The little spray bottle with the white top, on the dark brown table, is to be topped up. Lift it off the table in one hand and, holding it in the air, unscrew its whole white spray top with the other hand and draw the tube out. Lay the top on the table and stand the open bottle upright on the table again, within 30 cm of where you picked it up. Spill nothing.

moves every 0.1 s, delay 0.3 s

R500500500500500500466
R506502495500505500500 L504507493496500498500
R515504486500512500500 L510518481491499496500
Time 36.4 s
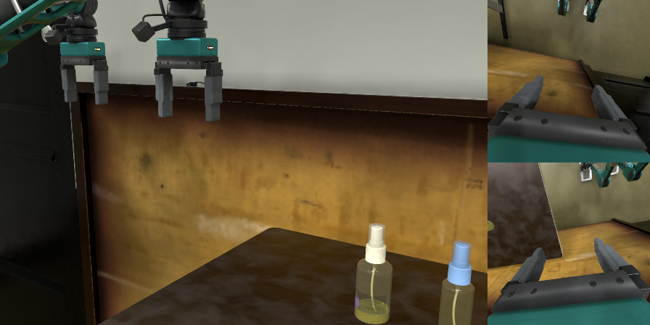C512 R475525466500600500416500555094e462468394 L409526537500600500416500555094e337476549

R525507477500520500500 L517529468485497493500
R533509470500527500500 L521536456479496490500
R537510467500530500500 L522536448474493490500
R537511466500531500500e499529484 L522533443471490490500
R537512465499531500500e495509488 L521527442470488491500
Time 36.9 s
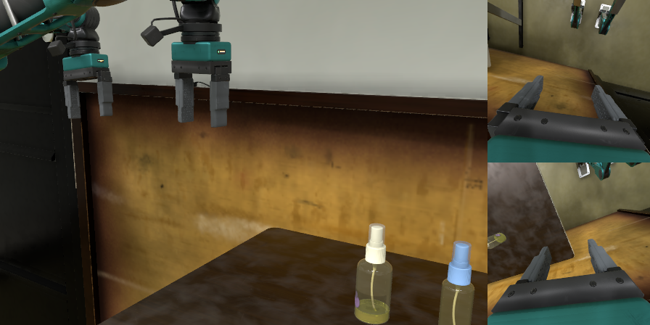C512 R483527459500600500431500572067e462473390 L415535527508598483416516551094e338483550

R537511465499530500500e493494491 L519522443469486492500
R537509465499530499500 L518516447469483494500
R538510465499531499500 L516511452469481496500
R538511465499531499500 L515508459469480498500
R538510466500530499500 L514506465470479500500
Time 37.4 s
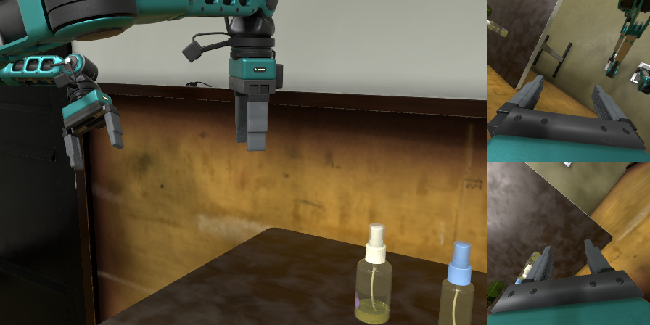C512 R503533441499600500482499598060e461482382 L426550496532573440414549514094e338508551

R536509467500529500500 L512505472472479503500e491533490
R534509470500528500500 L510505479474480504500e491526491
R532509472499526499500 L508507485477481505500e492522491
R527508475499522499500 L505507489481483505500e494514494
R523507478500519500500e507487516 L504508493484485505500e497506498
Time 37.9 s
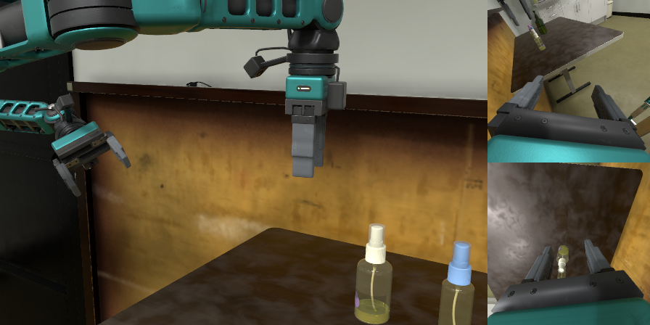C512 R524539422499600500538500593060e461485382 L434554477558536427420540455094e334531546

R522506481500518500500e508482522 L503508494485486505500e503495502
R522505482499517499500e510488526 L502508495486487506500
R521506483500516499500e511496528 L501509497487488506500
R515504488500511499500 L501508500491491505500
R507501495
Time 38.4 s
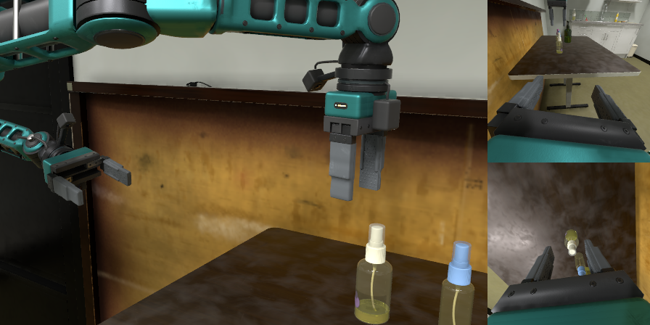C512 R537543410499600500571501571060e466484390 L436558472576519439436512424094e332536544

hold
hold
R500502500500500500486
R500511499
R500521499
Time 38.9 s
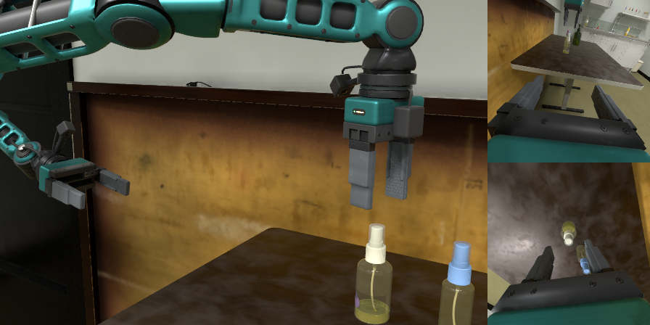C512 R542544406500600500579500561060e469483399 L436561471581517445444500417094e337528545

R500528499
R500529500
R500526499
R500521499
R500515500
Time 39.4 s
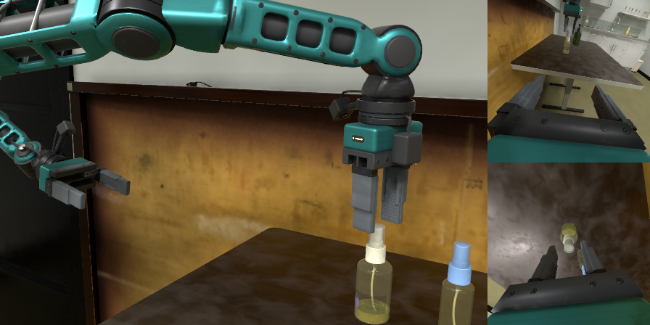C512 R542554405500600500579500561046e470486399 L436561471581518445444500417094e337528545

R500511500
hold
hold
R500500500
R500500500500500500460
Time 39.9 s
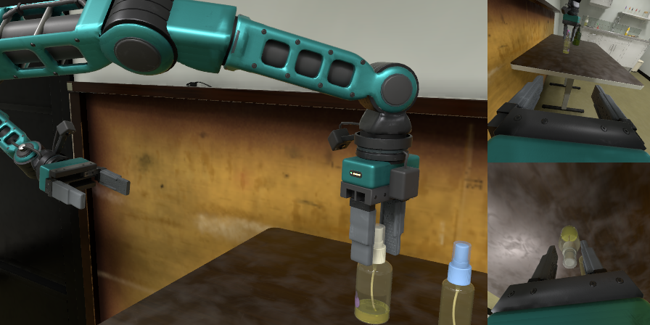C512 R542563405500600500579500561046e471490401 L436561471581518445444500417094e337528545

R500500500500500500460
R500500500500500500460
hold
R500500500500500500464
hold
hold
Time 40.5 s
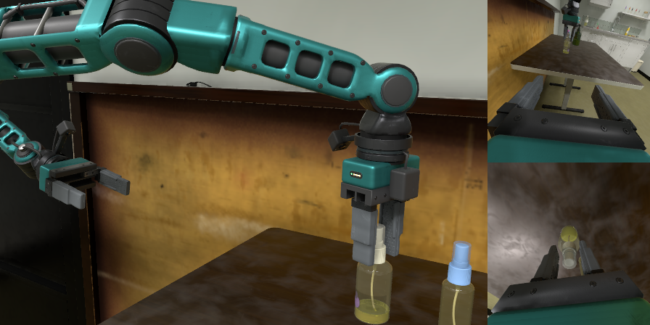C512 R542563405500600500579500561036e471491401 L436561471581518445444500417094e337528545

hold
hold
hold
R500486500
R499472500500501500500
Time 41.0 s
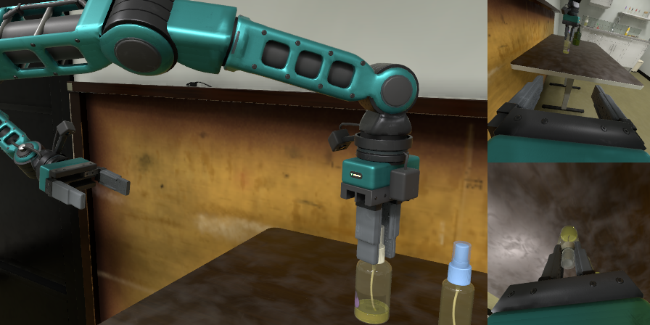C512 R542563405500600500579500561024e471491401 L436561471581518445444500417094e337528545

R494469504500504500500
R489473507500507500500e490489478
R486475508500508500500
R484482509500511501500
R482490512500514501500e491496483
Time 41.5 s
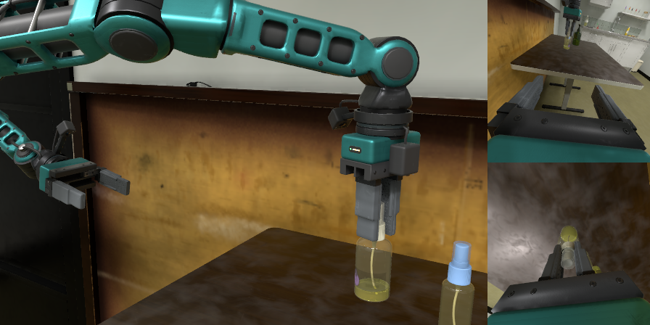C512 R541554406500600500581500559024e469486397 L436561471581518445444500417094e337528545

R481496513500515500500e490491485
R478497514500518500500e489485487
R472497518501523500500e487479488
R466499521501528500500e485472491
R463500522500530501500e485473494
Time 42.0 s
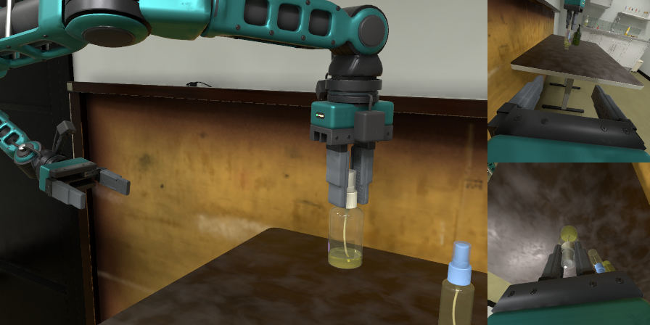C512 R532546411500600499592500539024e464483386 L436561471581518445444500417094e337528545

R463500522500530501500
R463500523501530500500
R463499523501530500500
R463499523500530501500
R464500523500530501500
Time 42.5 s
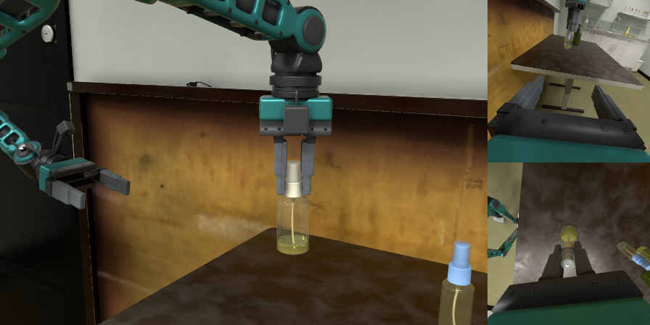C512 R514546422500600499599500490024e456469382 L436561471581518445444500417094e337528545

R464500523501530500500
R464500523501530500500
R464500524500530500500
R463500523500530501500e492477520
R463500523500530501500e493480519
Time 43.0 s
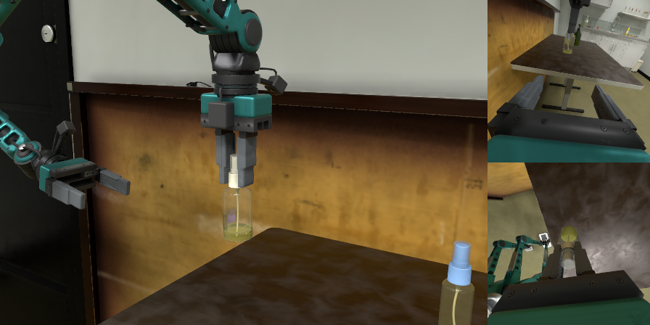C512 R496546434500600500582500443024e451457385 L436561471581518445444500417094e337528545

R463500523500530501500e498491511
R464500523501530500500e502500503
R464500522501530500500e506505501
R463500523500530500500e507503508
R464500523500530501500e508503512
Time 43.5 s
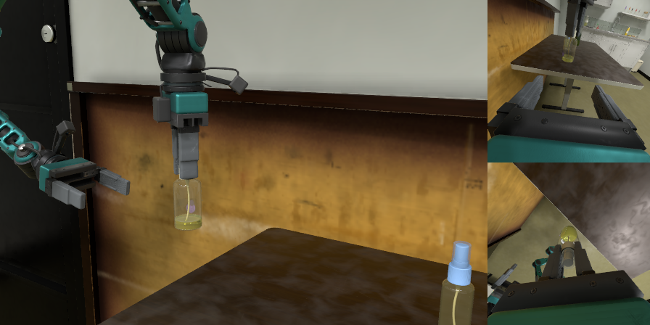C512 R474546447500600499533499406024e447447394 L436561471581518445444500417094e337528545

R464500523500530501500e509502516
R464500523501530501500e510501520
R464500524501530500500e510502524
R465500524500529500500e511503527
R466500523500524501500e509503529
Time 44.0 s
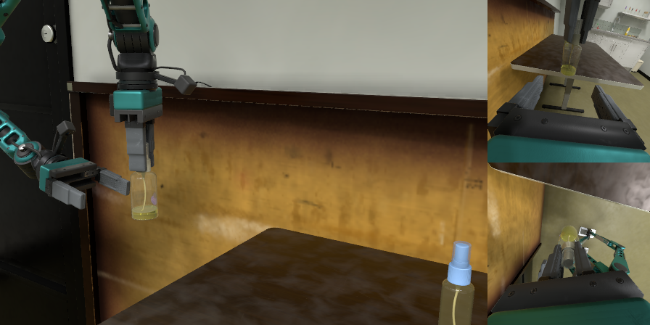C512 R454546460500600499478499403024e451448400 L436561471581518445444500417094e337528545

R470499521501516501500e505501529 L500500500
R477499516501508500500e503500523
R485500510e503502515
R494500505
R499500502500500501500
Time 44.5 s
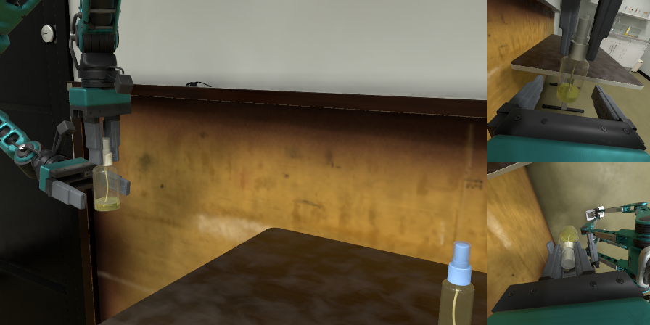C512 R436546471500600499439500421024e455448415 L436561471581518445444500417094e337528545

hold
hold
L500500500500500500460
L500500500500500500460
L500500500500500500460
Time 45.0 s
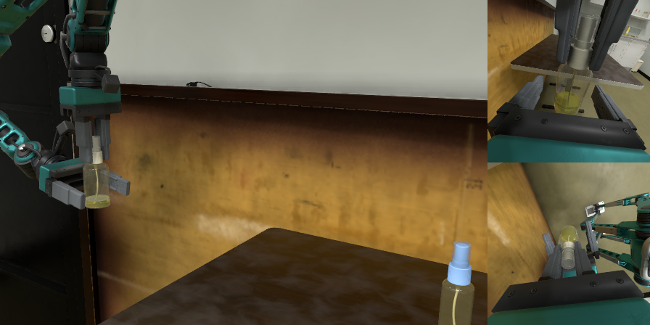C512 R431545475500600500435500424024e456449419 L436561471581518445444500417094e337528545

L500500500500500500460
L500500500500500500460
L500500500500500500460
L500500500500500500460
L500500500500500500460
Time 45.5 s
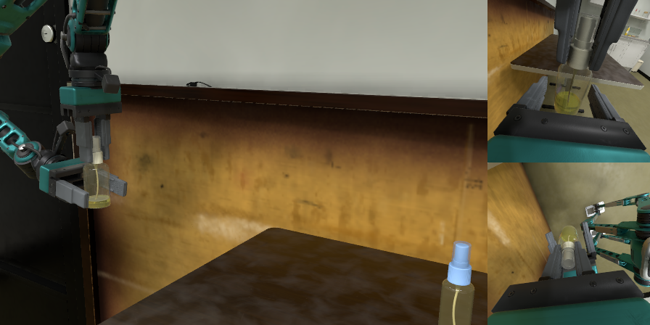C512 R431546475500600500435500424024e456449419 L436561471581518445444500417074e337528545

L500500500500499500490
L500500500500499500490
L500500500500500500490
hold
hold
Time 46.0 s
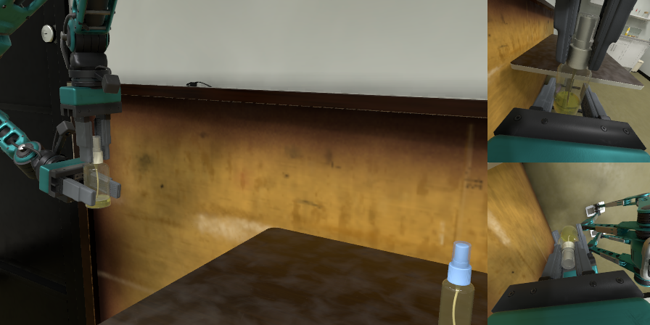C512 R431545475500600500435500424024e456449419 L436561471582518445444500417048e337528545

hold
hold
R500500499500478500500
R499500498500456500500
R499500497500448500500
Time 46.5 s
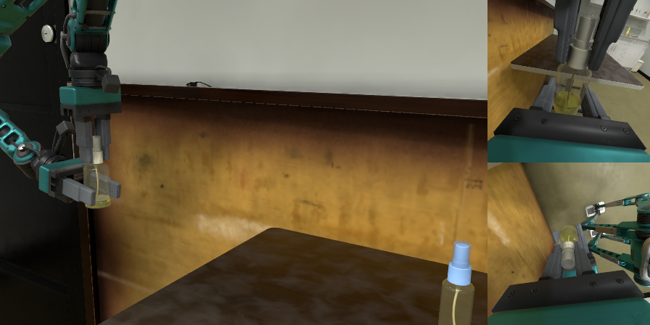C512 R431545475500600500435500424024e456449419 L436561471582518445444500417048e337528545

R499499498499447500500e511515494
R500499498499447500500
R501500497500447500500
R501500497500447500500
R501500497499447499500
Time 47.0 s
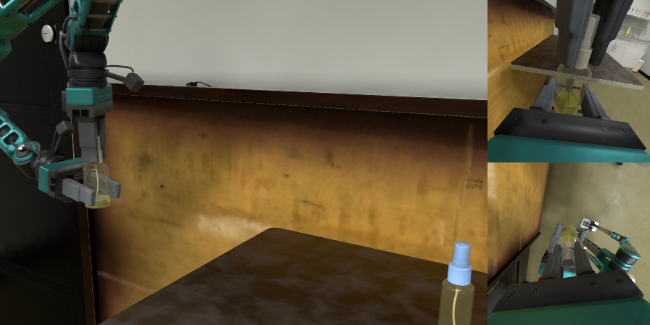C512 R431545474500600500502500400024e460455417 L436561471582517445444500417048e337528545

R502500498499447499500
R502500498500448499500e506511496
R502499498500448499500
R502500498499447499500
R503500499499447499500
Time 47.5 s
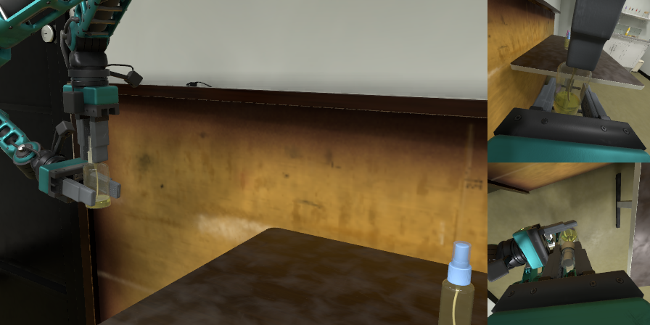C512 R431545474499600500585501448024e464461414 L436561471582517445444500417048e338528545

R503500499500447499500e504509498
R503499500500447499500
R503499500500447499500
R502499500500448499500
R502500500500448499500e503507500
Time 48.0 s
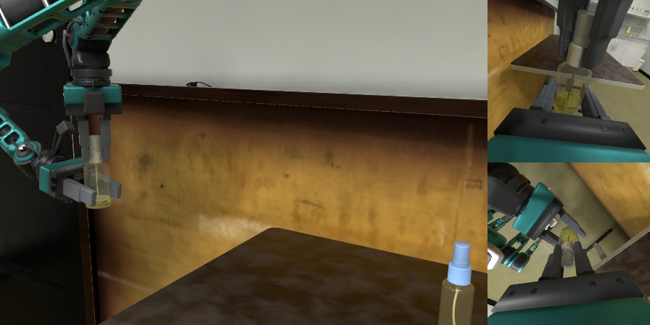C512 R432545474499600500590501543024e466466412 L437561471582518445444501417048e338527545

R502499501500447499500
R502499502500447499500
R501499501501447499500
R501499501501447499500e502505501
R500499501500447499500
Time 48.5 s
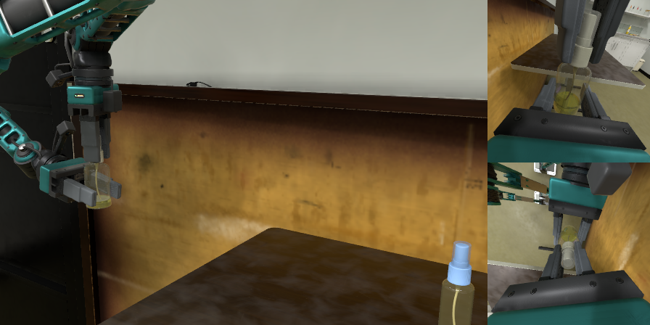C512 R433545474499600500513500599024e468469413 L437561471582518445444501417048e338526545

R500499502500447499500
R499499502500447499500e503505501
R499500501500447500500
R499500500500447500500
R499499500501451500510
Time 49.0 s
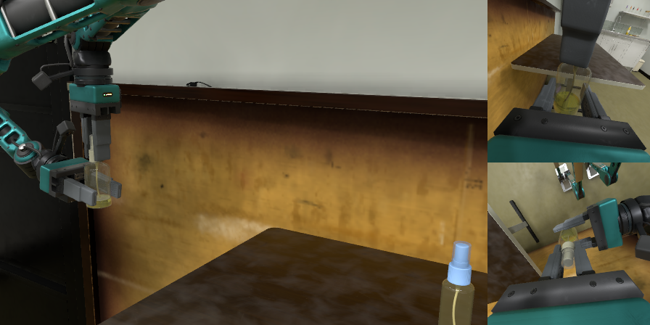C512 R432545475500600500424500564024e469471414 L437561471582518445444500417048e338527545

R499499500500469500509
hold
hold
R500500500
hold
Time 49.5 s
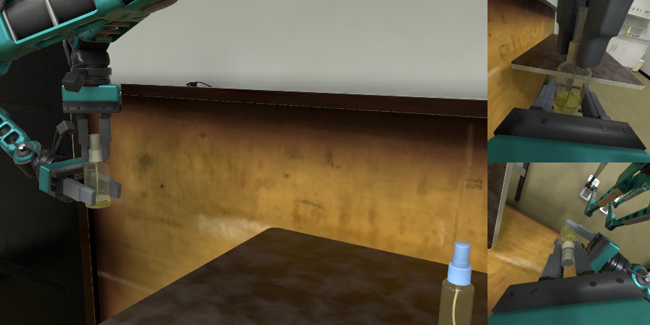C512 R432545475500600500401500484025e469473414 L437561471582518445444500417048e338527546

hold
R501500500500522500500
R501500499500544500500e499499498
R501500499500551500500
R501500499500552500500 L500500500
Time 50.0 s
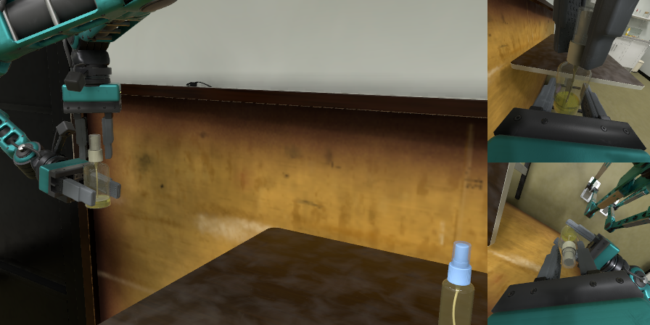C512 R432544475500600500401500483033e469472414 L436561471582518445444500417048e337528545

R501500499500553500500e499497498
R501500499500553500500
R500500499500552500500
R500500499500552500500e498497499
R500500499500552500500
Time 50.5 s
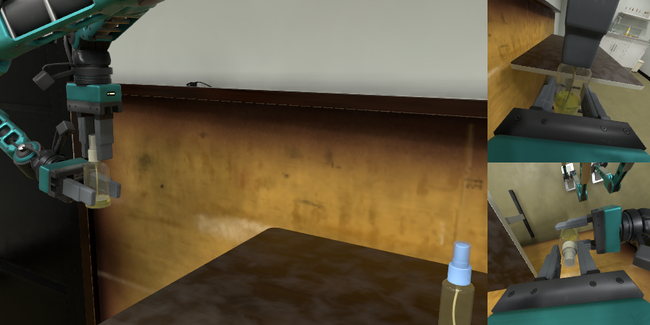C512 R432544475500600500427500568033e468471413 L436561471582518445444500417048e337528545

R500500499500553500500
R499500499500553500500e498495501
R499500499500552500500
R499500500500552500500
R499500501500553500500e497494502
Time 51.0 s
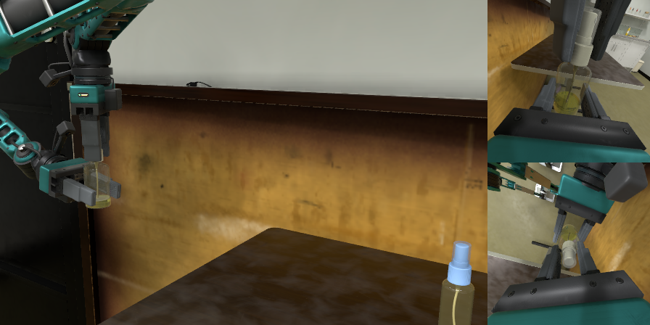C512 R432545474500600500517500599033e467468413 L436561471582518445444500417048e337528545

R500500501500553500500
R500500500500552500500
R500500500500552500500
R500500500500552500500e496493502
R500500500500552500500
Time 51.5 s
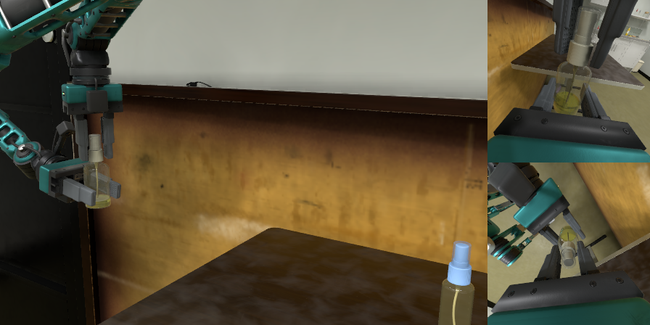C512 R432545474500600500592500539033e466465413 L436561471582518445444500417048e337528545

R500500500500553500500
R500500500500553500500e495491502
R500499500500552500500
R500500500500552500500
R500500500500552500500
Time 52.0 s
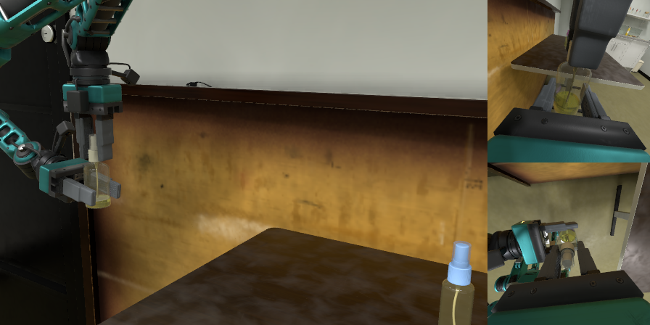C512 R432545474500600500583500445033e463460414 L436561471582518445444500417048e337528545

R500500500500552500500e493490503
R500500500500553500500
R500500500500553500500
R500499501500548500500
R500500500500530500500
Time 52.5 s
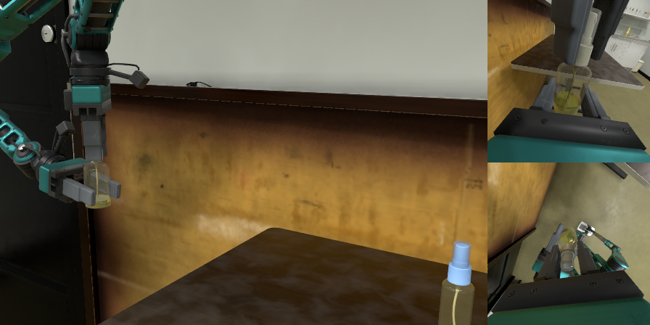C512 R432545474500600500510500400033e459454416 L436561471582518445444500417048e337528545

R500500500500511500500
hold
R500500500500499500467
hold
hold
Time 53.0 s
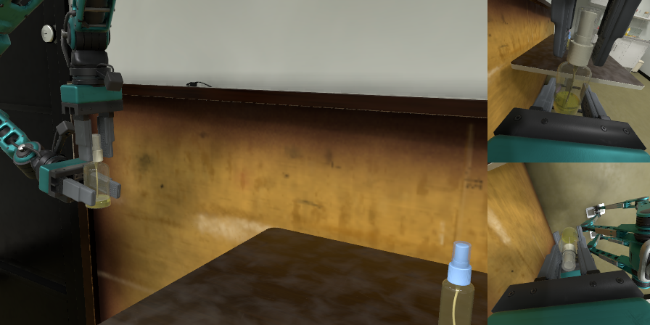C512 R432545474500600500437500422033e455448418 L436561471582518445444500417048e337528545

hold
hold
hold
R500500500500497500500
R500499500500477500500e508509496
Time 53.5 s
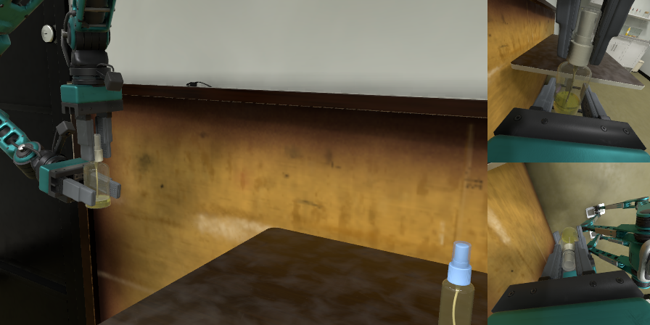C512 R432545474500600500438500422024e455448418 L436561471582518445444500417048e337528545

R499499500500456500500
R500499500500448500500
R500499500499447500500
R500498499499446500500e510515495
R500498499499445500500
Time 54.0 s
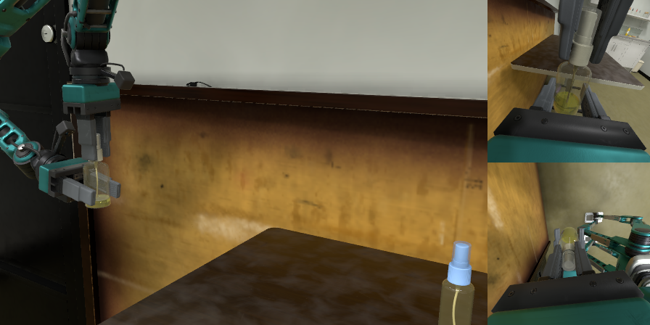C512 R432544474500600500468501405024e458451417 L436561471582517445444500417048e337528545

R500499499500445500500
R500499499499446500500
R500499499499446499500
R500499498499445499500e505510499
R500499498499445499500
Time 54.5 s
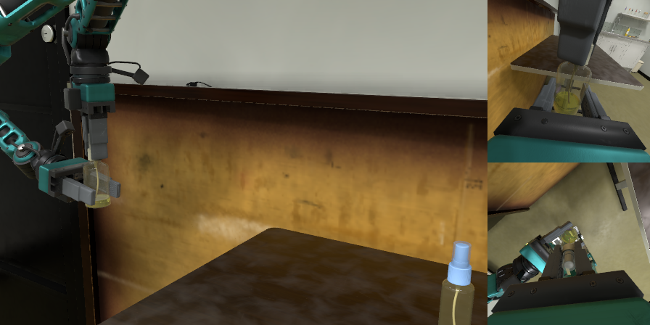C512 R432544475500600501564501423024e463459414 L436561471582517445444500417048e337528545

R501499498499446499500
R501498499499446499500
R501499499499445499500e504508500
R501499498499445498500
R501499498500446498500
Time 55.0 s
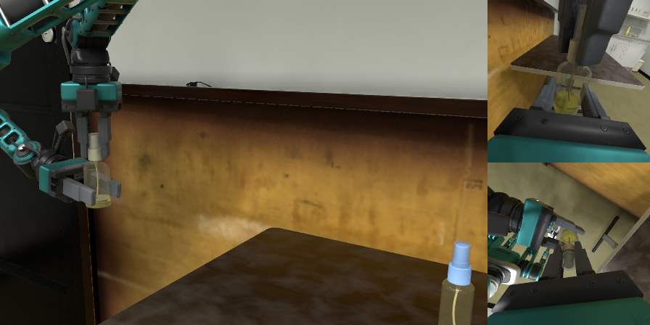C512 R432544475499600501599501515024e465464413 L437561471582517445444501417048e338527545

R501498499500446499500
R502498499500445499500e503507499
R502499499500445499500
R502499499500446498500
R501498500500446498500
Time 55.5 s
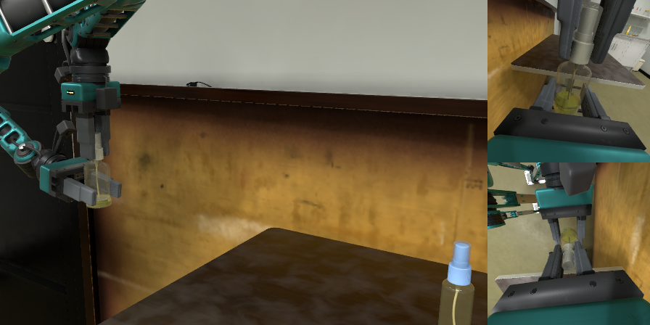C512 R431544474499600500538500592024e467468413 L437561471582518445444501417048e338526546

R501499500500449499500e502506501
R501500500500468500500
hold
hold
hold
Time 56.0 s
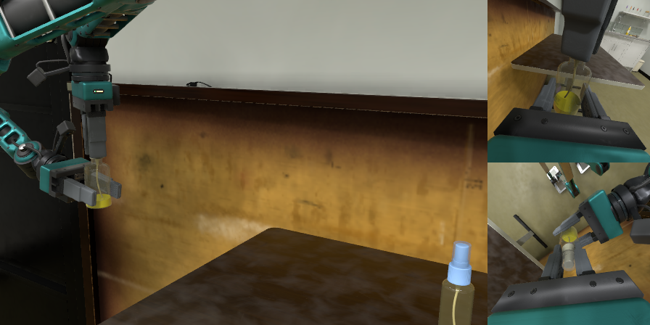C512 R432543474500600500442500582024e468471413 L437561471582518445444500417048e338527545

R501500500499500499510
hold
hold
hold
R500500500500512500500
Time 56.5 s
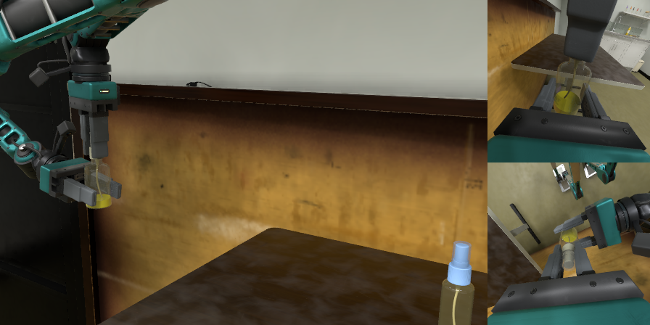C512 R432543474500600500434500575024e469471413 L437561471582518445444500417048e338527545

R499500500500531500500
R499500500500544500500
R500500500500548500500e499498499
R500500500500548500500
R500500500500549500500
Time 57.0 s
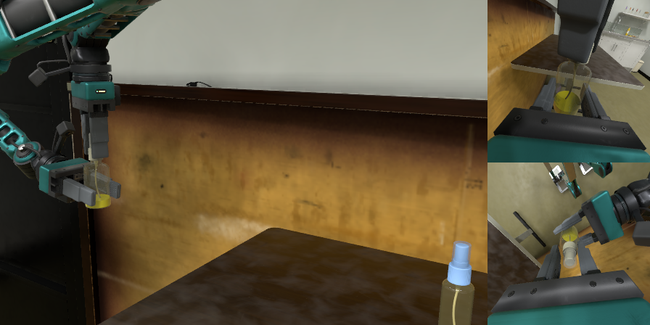C512 R432543474500600500452500588034e468470413 L436561471582518445444500417048e337528545

R500499500500549500500
R500500500500548500500e499496499
R500500500500548500500
R500500500500549500500
R500500500500549499500
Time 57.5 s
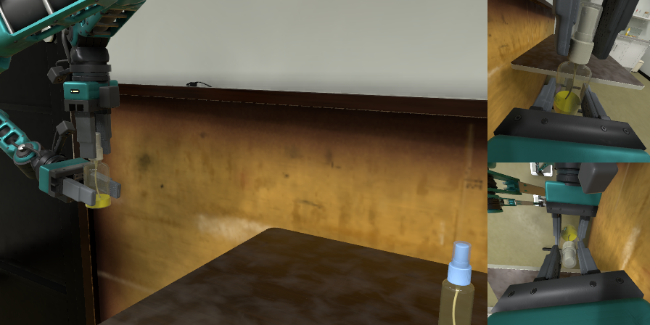C512 R432543474500600499532501595034e467467413 L436561471582518445444500417048e337528546

R500500500500548500500e497495500
R500500500500548500500
R500500500500549500500
R500500500497540501500e497493506
R500500500491523503500
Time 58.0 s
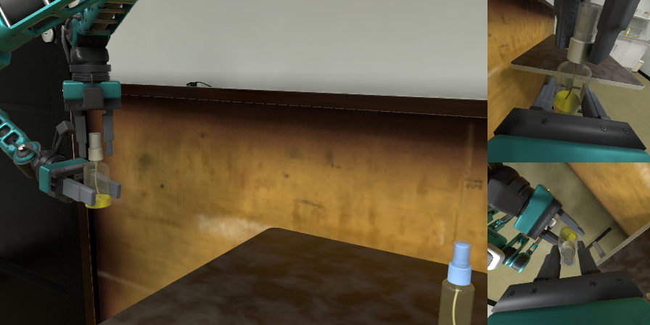C512 R432543474500600500597500524034e465464413 L436561471582518445444500417048e337528545

R500501500487511506500
R500501500486507507500
R500500500485507507500
R500500500485507507500
R500501500485507507500
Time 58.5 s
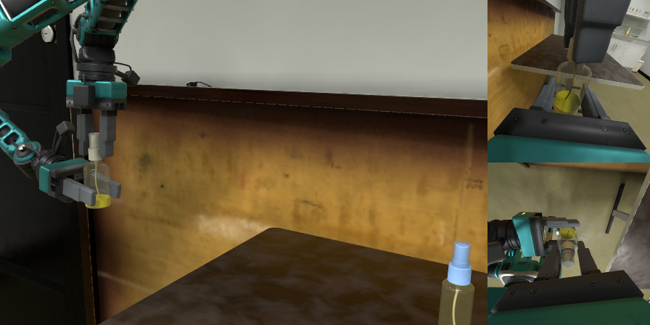C512 R432543474494599489593502465034e464460419 L436561471582518445444500417048e337528545

R500501500485508507500
R500501500485508507500e502509520
R500501500486507507500
R500501500490505505500
R500500500495503502500
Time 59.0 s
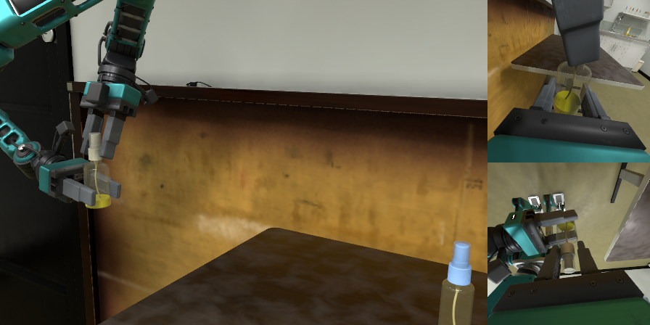C512 R432544474479592466588502453034e464461431 L436561471582518445444500417048e337528545

hold
hold
R500500500501500500466
hold
hold
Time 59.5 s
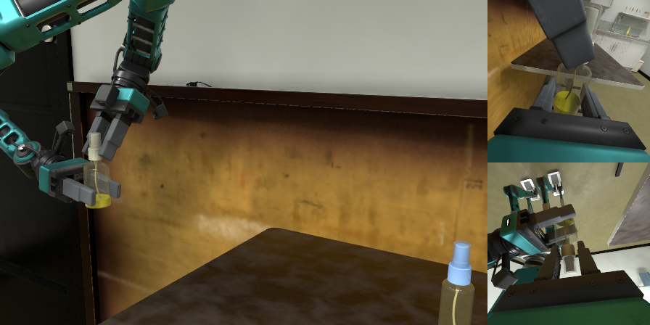C512 R432544474468582452583500444034e464464437 L436561471582518445444500417048e337528545

hold
R500500500
hold
R500496500
R500488499
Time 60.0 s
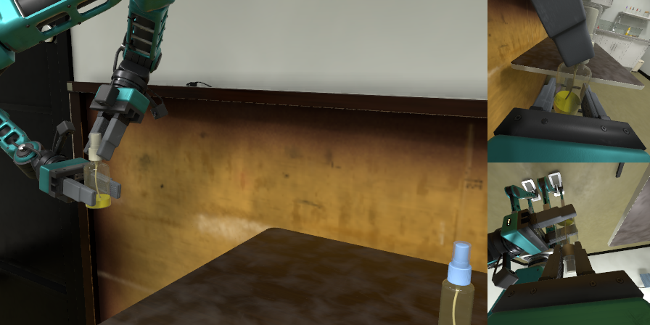C512 R432544474468582453583500444024e464464437 L437561471582518445444500417048e338527545

R500477499
R500467500
R500462501
R500461500e495489491
R500463500e495491492
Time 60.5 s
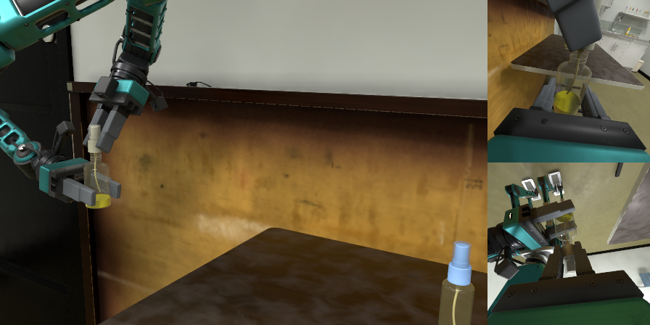C512 R432538474468582453583500444024e463462435 L436561471582518445444500417048e337528545

R500468500
R499478500
R500490500
hold
hold
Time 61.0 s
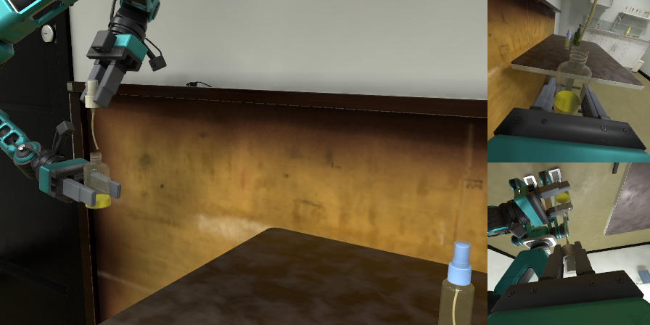C512 R432518474468582453583500444024e460455429 L436561471582518445444500417048e337528545

hold
R510500489494505493500
R521501477488512485500
R530504467484517478500
R536509461483519472500e497494485
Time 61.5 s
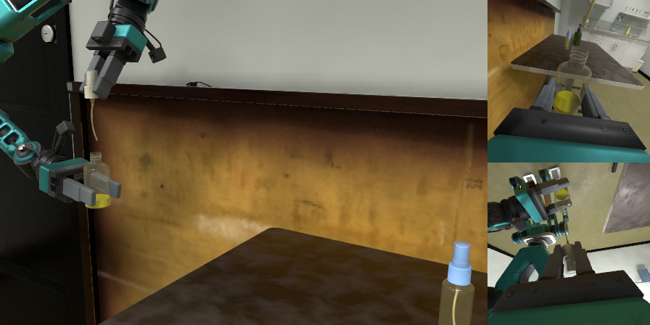C512 R432516474468582453583500444024e460455429 L436561471582518445444500417048e337528545

R537517461484520469500e497496487
R536524462486520467500e496496493
R535529464488519464500e496496497
R534530466491518463500e502502496
R534531467495517462500e507508494
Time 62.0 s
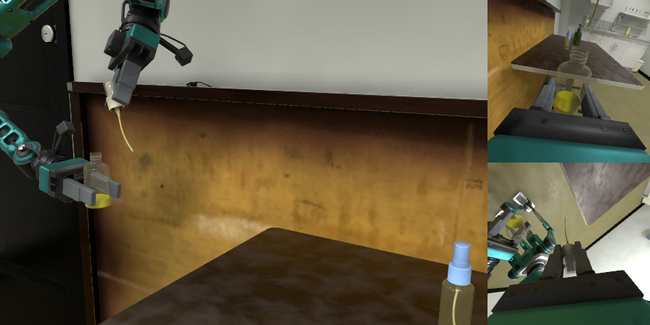C512 R448520457485577439551453428024e458451422 L436561471582518445444500417048e337528545

R534532467498516462500e506507495
R534532467501515461500e509513491
R534532468504514461500e511517487
R534532468508513461500
R533532468510512462500
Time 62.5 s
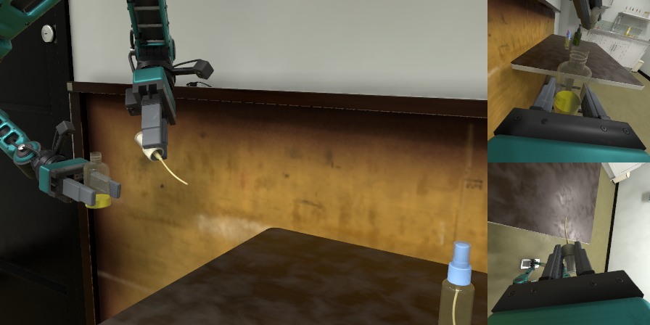C512 R467537438512569429483431430024e459453419 L436561471582518445444500417048e337528545

R533532469513511463500
R532533470515510465500
R528538473512506476500
R522541478506502489500e513540479
R513540487502501496500e512548474
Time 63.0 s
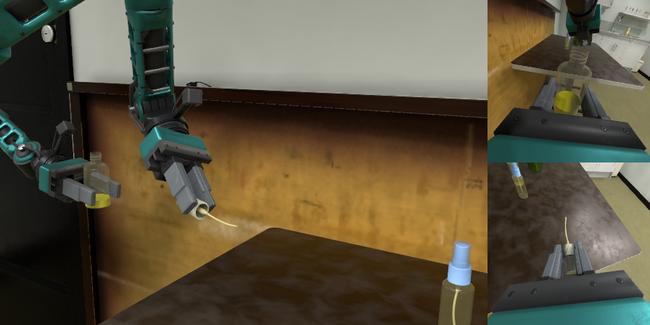C512 R483552422539561431432468434024e464462414 L436561471582518445444500417048e337528545

R505535494501500499500e508546477
R502527498e504535486
R501521499e503521497
R500515500
R499510501501500500510
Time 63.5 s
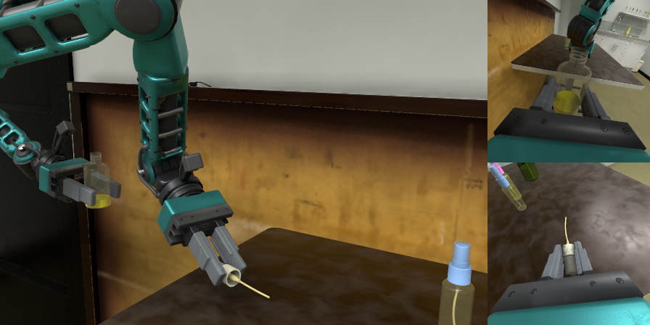C512 R495574411551557435421500438024e470483404 L436561471582518445444500417048e337528545

R500505501
hold
hold
hold
hold
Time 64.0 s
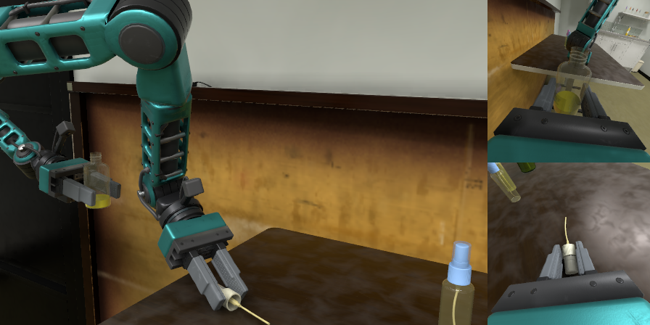C512 R495581410551557436422500438028e472489404 L436561471582518445444500417048e337528545

R498485502500500500536
R496471505e494486485
R493468508503499503500e491476486
R492470510505498506500e489470488
R491471511506497507500e487467490
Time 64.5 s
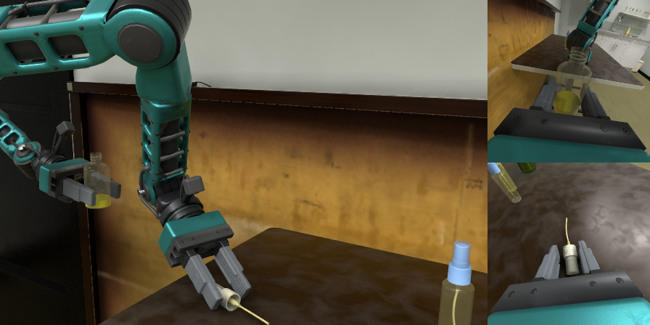C512 R495579411551557436422500438043e471488402 L436561471582518445444500417048e337528545

R484472517508496509500e485465492
R474473528511496513500e484469491
R466474536513495515500e485477489
R462478541514494515500e489487488
R460481542514494515500
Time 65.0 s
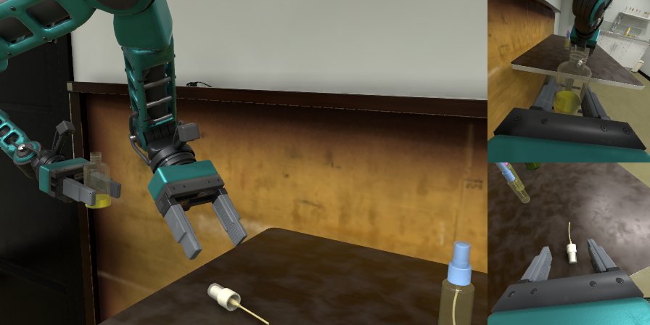C512 R489563417547569445425498434070e464472396 L436561471582518445444500417048e337528545

R460480543514494515500
R459479543514494515500
R459480543514494516500
R459480543514494516500
R459479544515494516500
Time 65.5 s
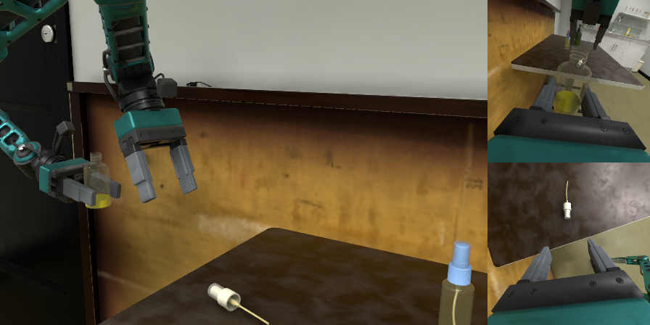C512 R469550439529591470434496425070e459466390 L436561471582518445444500417048e337528545

R459480543513495513500
R458485542508497509500
R461500537504499506500
R468520528
R479532517
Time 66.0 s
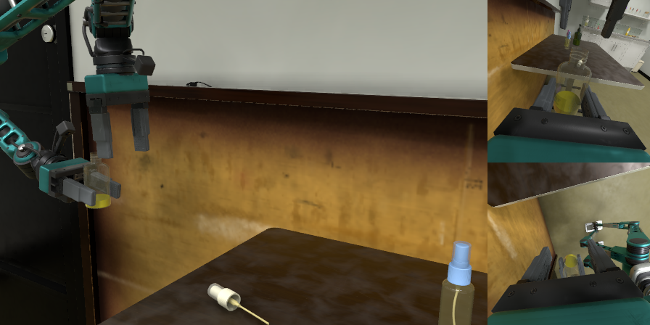C512 R446539461505600496443500418070e460464395 L436561471582518445444500417048e337528545

R490533509
R497526504
R499519501
R499512500501500500460
R499505500501500500460
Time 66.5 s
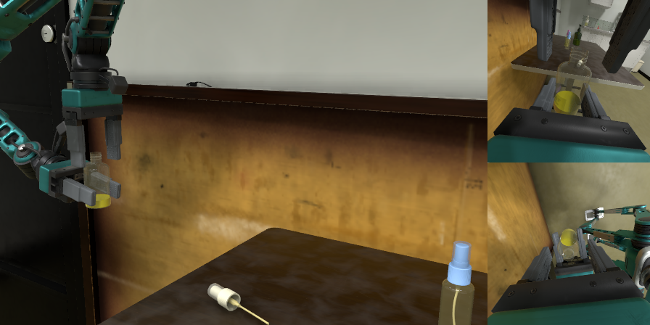C512 R432548474500600499444499417070e460454419 L436561471582518445444500417048e337528545

R500501500500500500460
hold
hold
hold
hold
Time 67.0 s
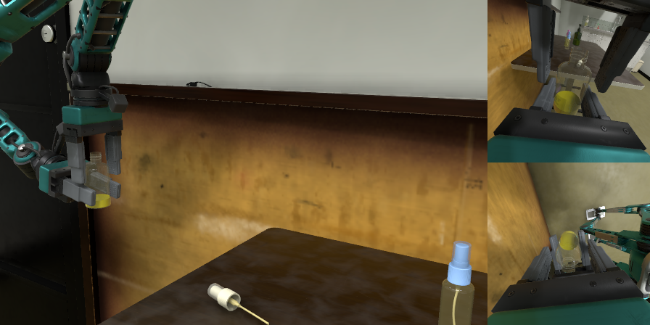C512 R432554474500600500444500417070e461455422 L436561471582518445444500417048e337528545

R500500500500500500460
R500500500500500500460
R500500500500500500460
R500500500500500500490
R500500500500500500490
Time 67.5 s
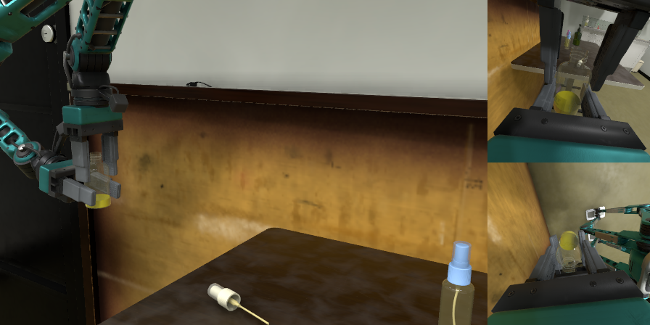C512 R432554474500600500444500417048e461455422 L436561471582518445444500417048e337528545

R500500500500500500490
hold
hold
hold
hold
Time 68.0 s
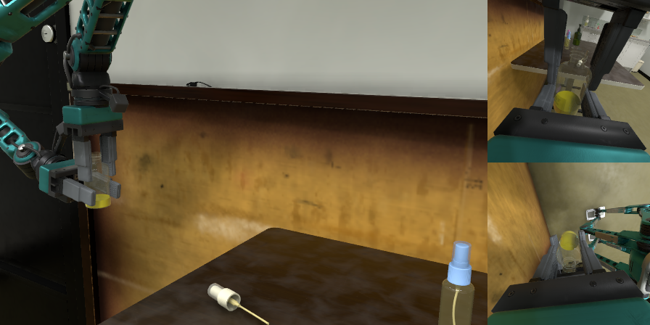C512 R432554474500600500444500417044e461455422 L436561471582518445444500417048e337528545

L500500500500500500527
hold
hold
hold
hold
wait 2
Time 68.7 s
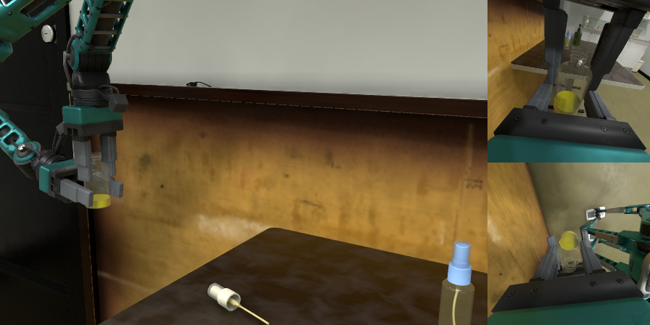C512 R432554474500600500444500417044e461455422 L436561471582518445444500417064e337528545

hold
R506500496
R518500488
R531500480
R542500476e506526445
R548500475e502531446
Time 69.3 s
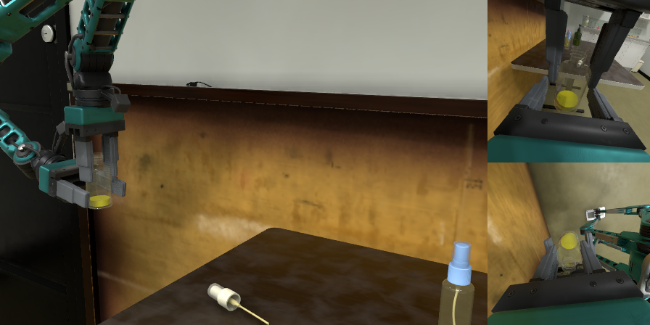C512 R434554473500600500444500417044e461456421 L436561471582518445444500417075e337528545

R550501477e498528455
R552501481e497523468
R554502483e497516480
R554502484e497509487
R554501485
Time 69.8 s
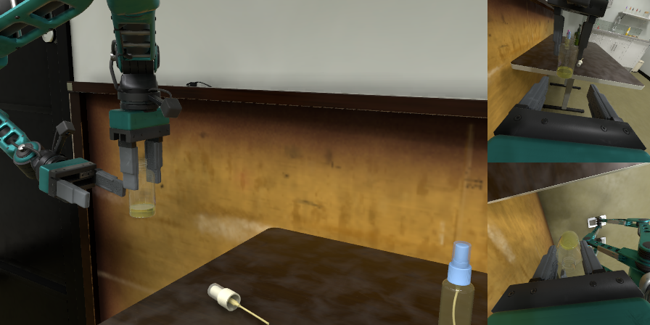C512 R458554461499600501444500417044e463469395 L436561471582518445444500417075e337528545

R555501485
R555501485
R555502485
R555501485
R554504486
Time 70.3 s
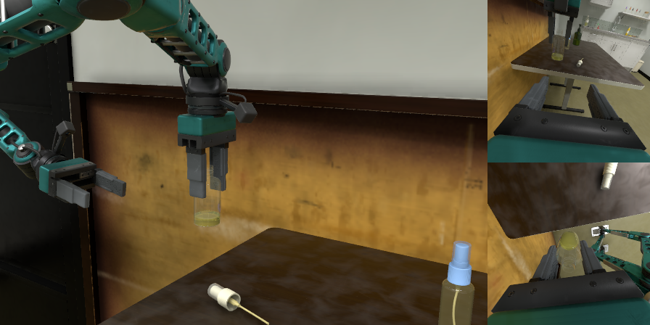C512 R487555453499600500444500417044e462476387 L436561471582518445444500417075e337528545

R552509487
R542516490
R526524494
R512526498
R505522500
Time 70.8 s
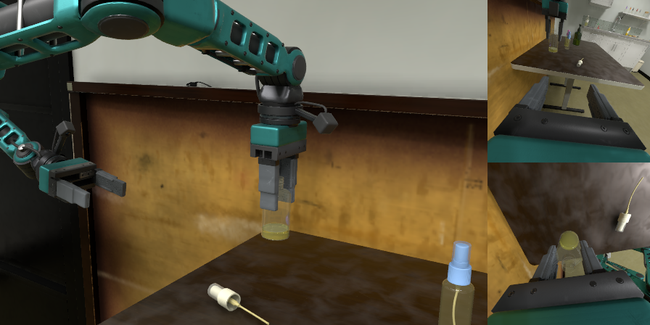C512 R515559445499600500444499417044e466481393 L436561471582518445444500417075e337528545

R502516501
R500511501
R500507501
hold
hold
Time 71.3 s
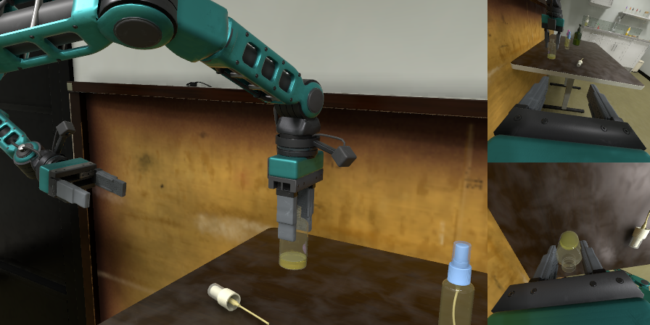C512 R520570444500600500444500417044e470483401 L436561471582518445444500417075e337528545

hold
R500501500500500500526
hold
hold
hold
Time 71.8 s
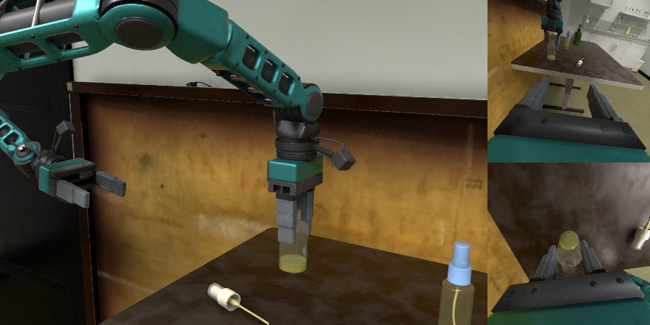C512 R520571444500600500444500417044e470484401 L436561471582518445444500417075e337528545

hold
hold
hold
hold
hold
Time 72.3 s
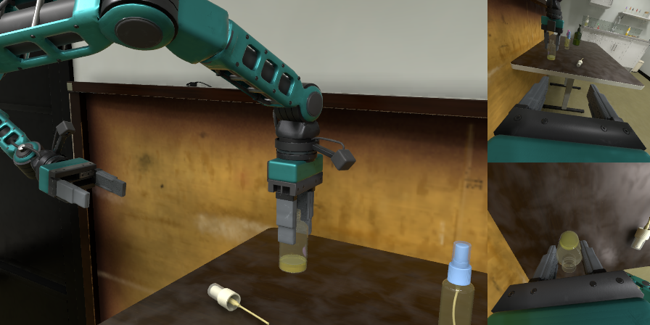C512 R520571444500600500444500417049e470484401 L436561471582518445444500417075e337528545

hold
R500493500
R500480500
R500467499
R500456499
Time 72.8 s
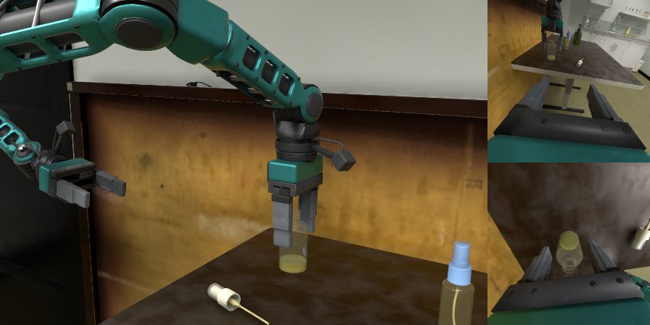C512 R520571444500600500444500417070e470484401 L436561471582518445444500417075e337528545

R499455500
R499461500e495492493
R500475500
R500490500
R500498500
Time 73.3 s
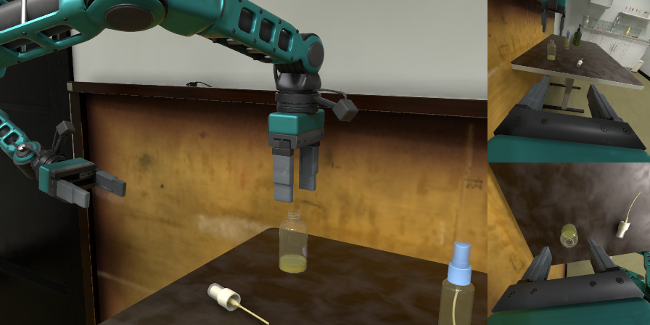C512 R520551444500600500444500417070e467479396 L436561471582518445444500417075e337528545

hold
hold
hold
hold
hold
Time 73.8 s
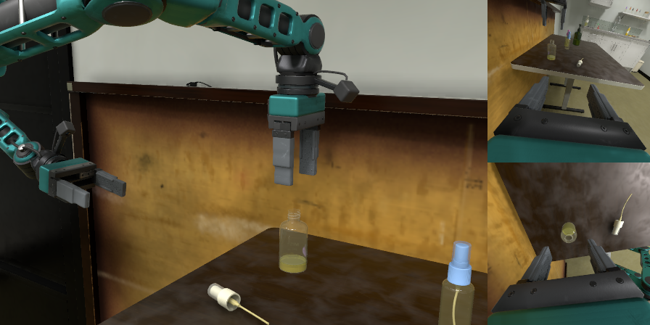C512 R520546444500600500444500417070e466478395 L436561471582518445444500417075e337528545

hold
hold
hold
hold
hold
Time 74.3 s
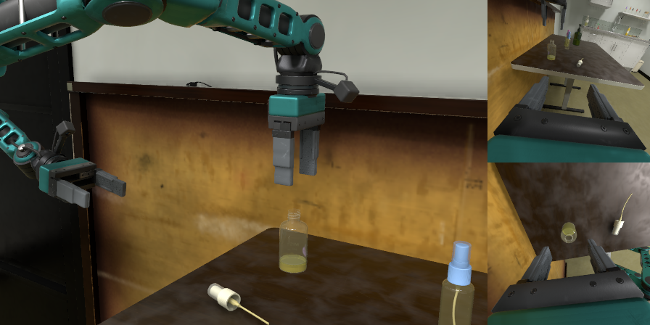C512 R520546444500600500444500417070e466478395 L436561471582518445444500417075e337528545

hold
hold
hold
hold
hold
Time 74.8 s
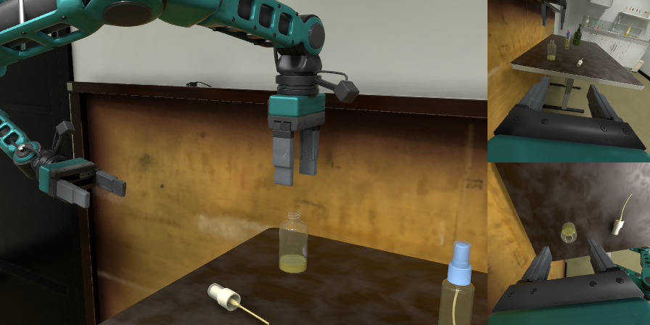C512 R520546444500600500444500417070e466478395 L436561471582518445444500417075e337528545

hold
hold
hold
hold
hold
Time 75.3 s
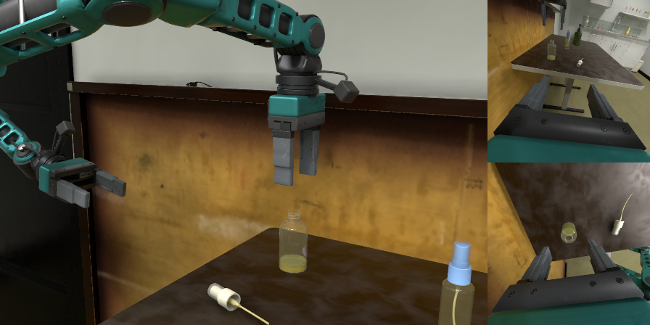C512 R520546444500600500444500417070e466478395 L436561471582518445444500417075e337528545

done
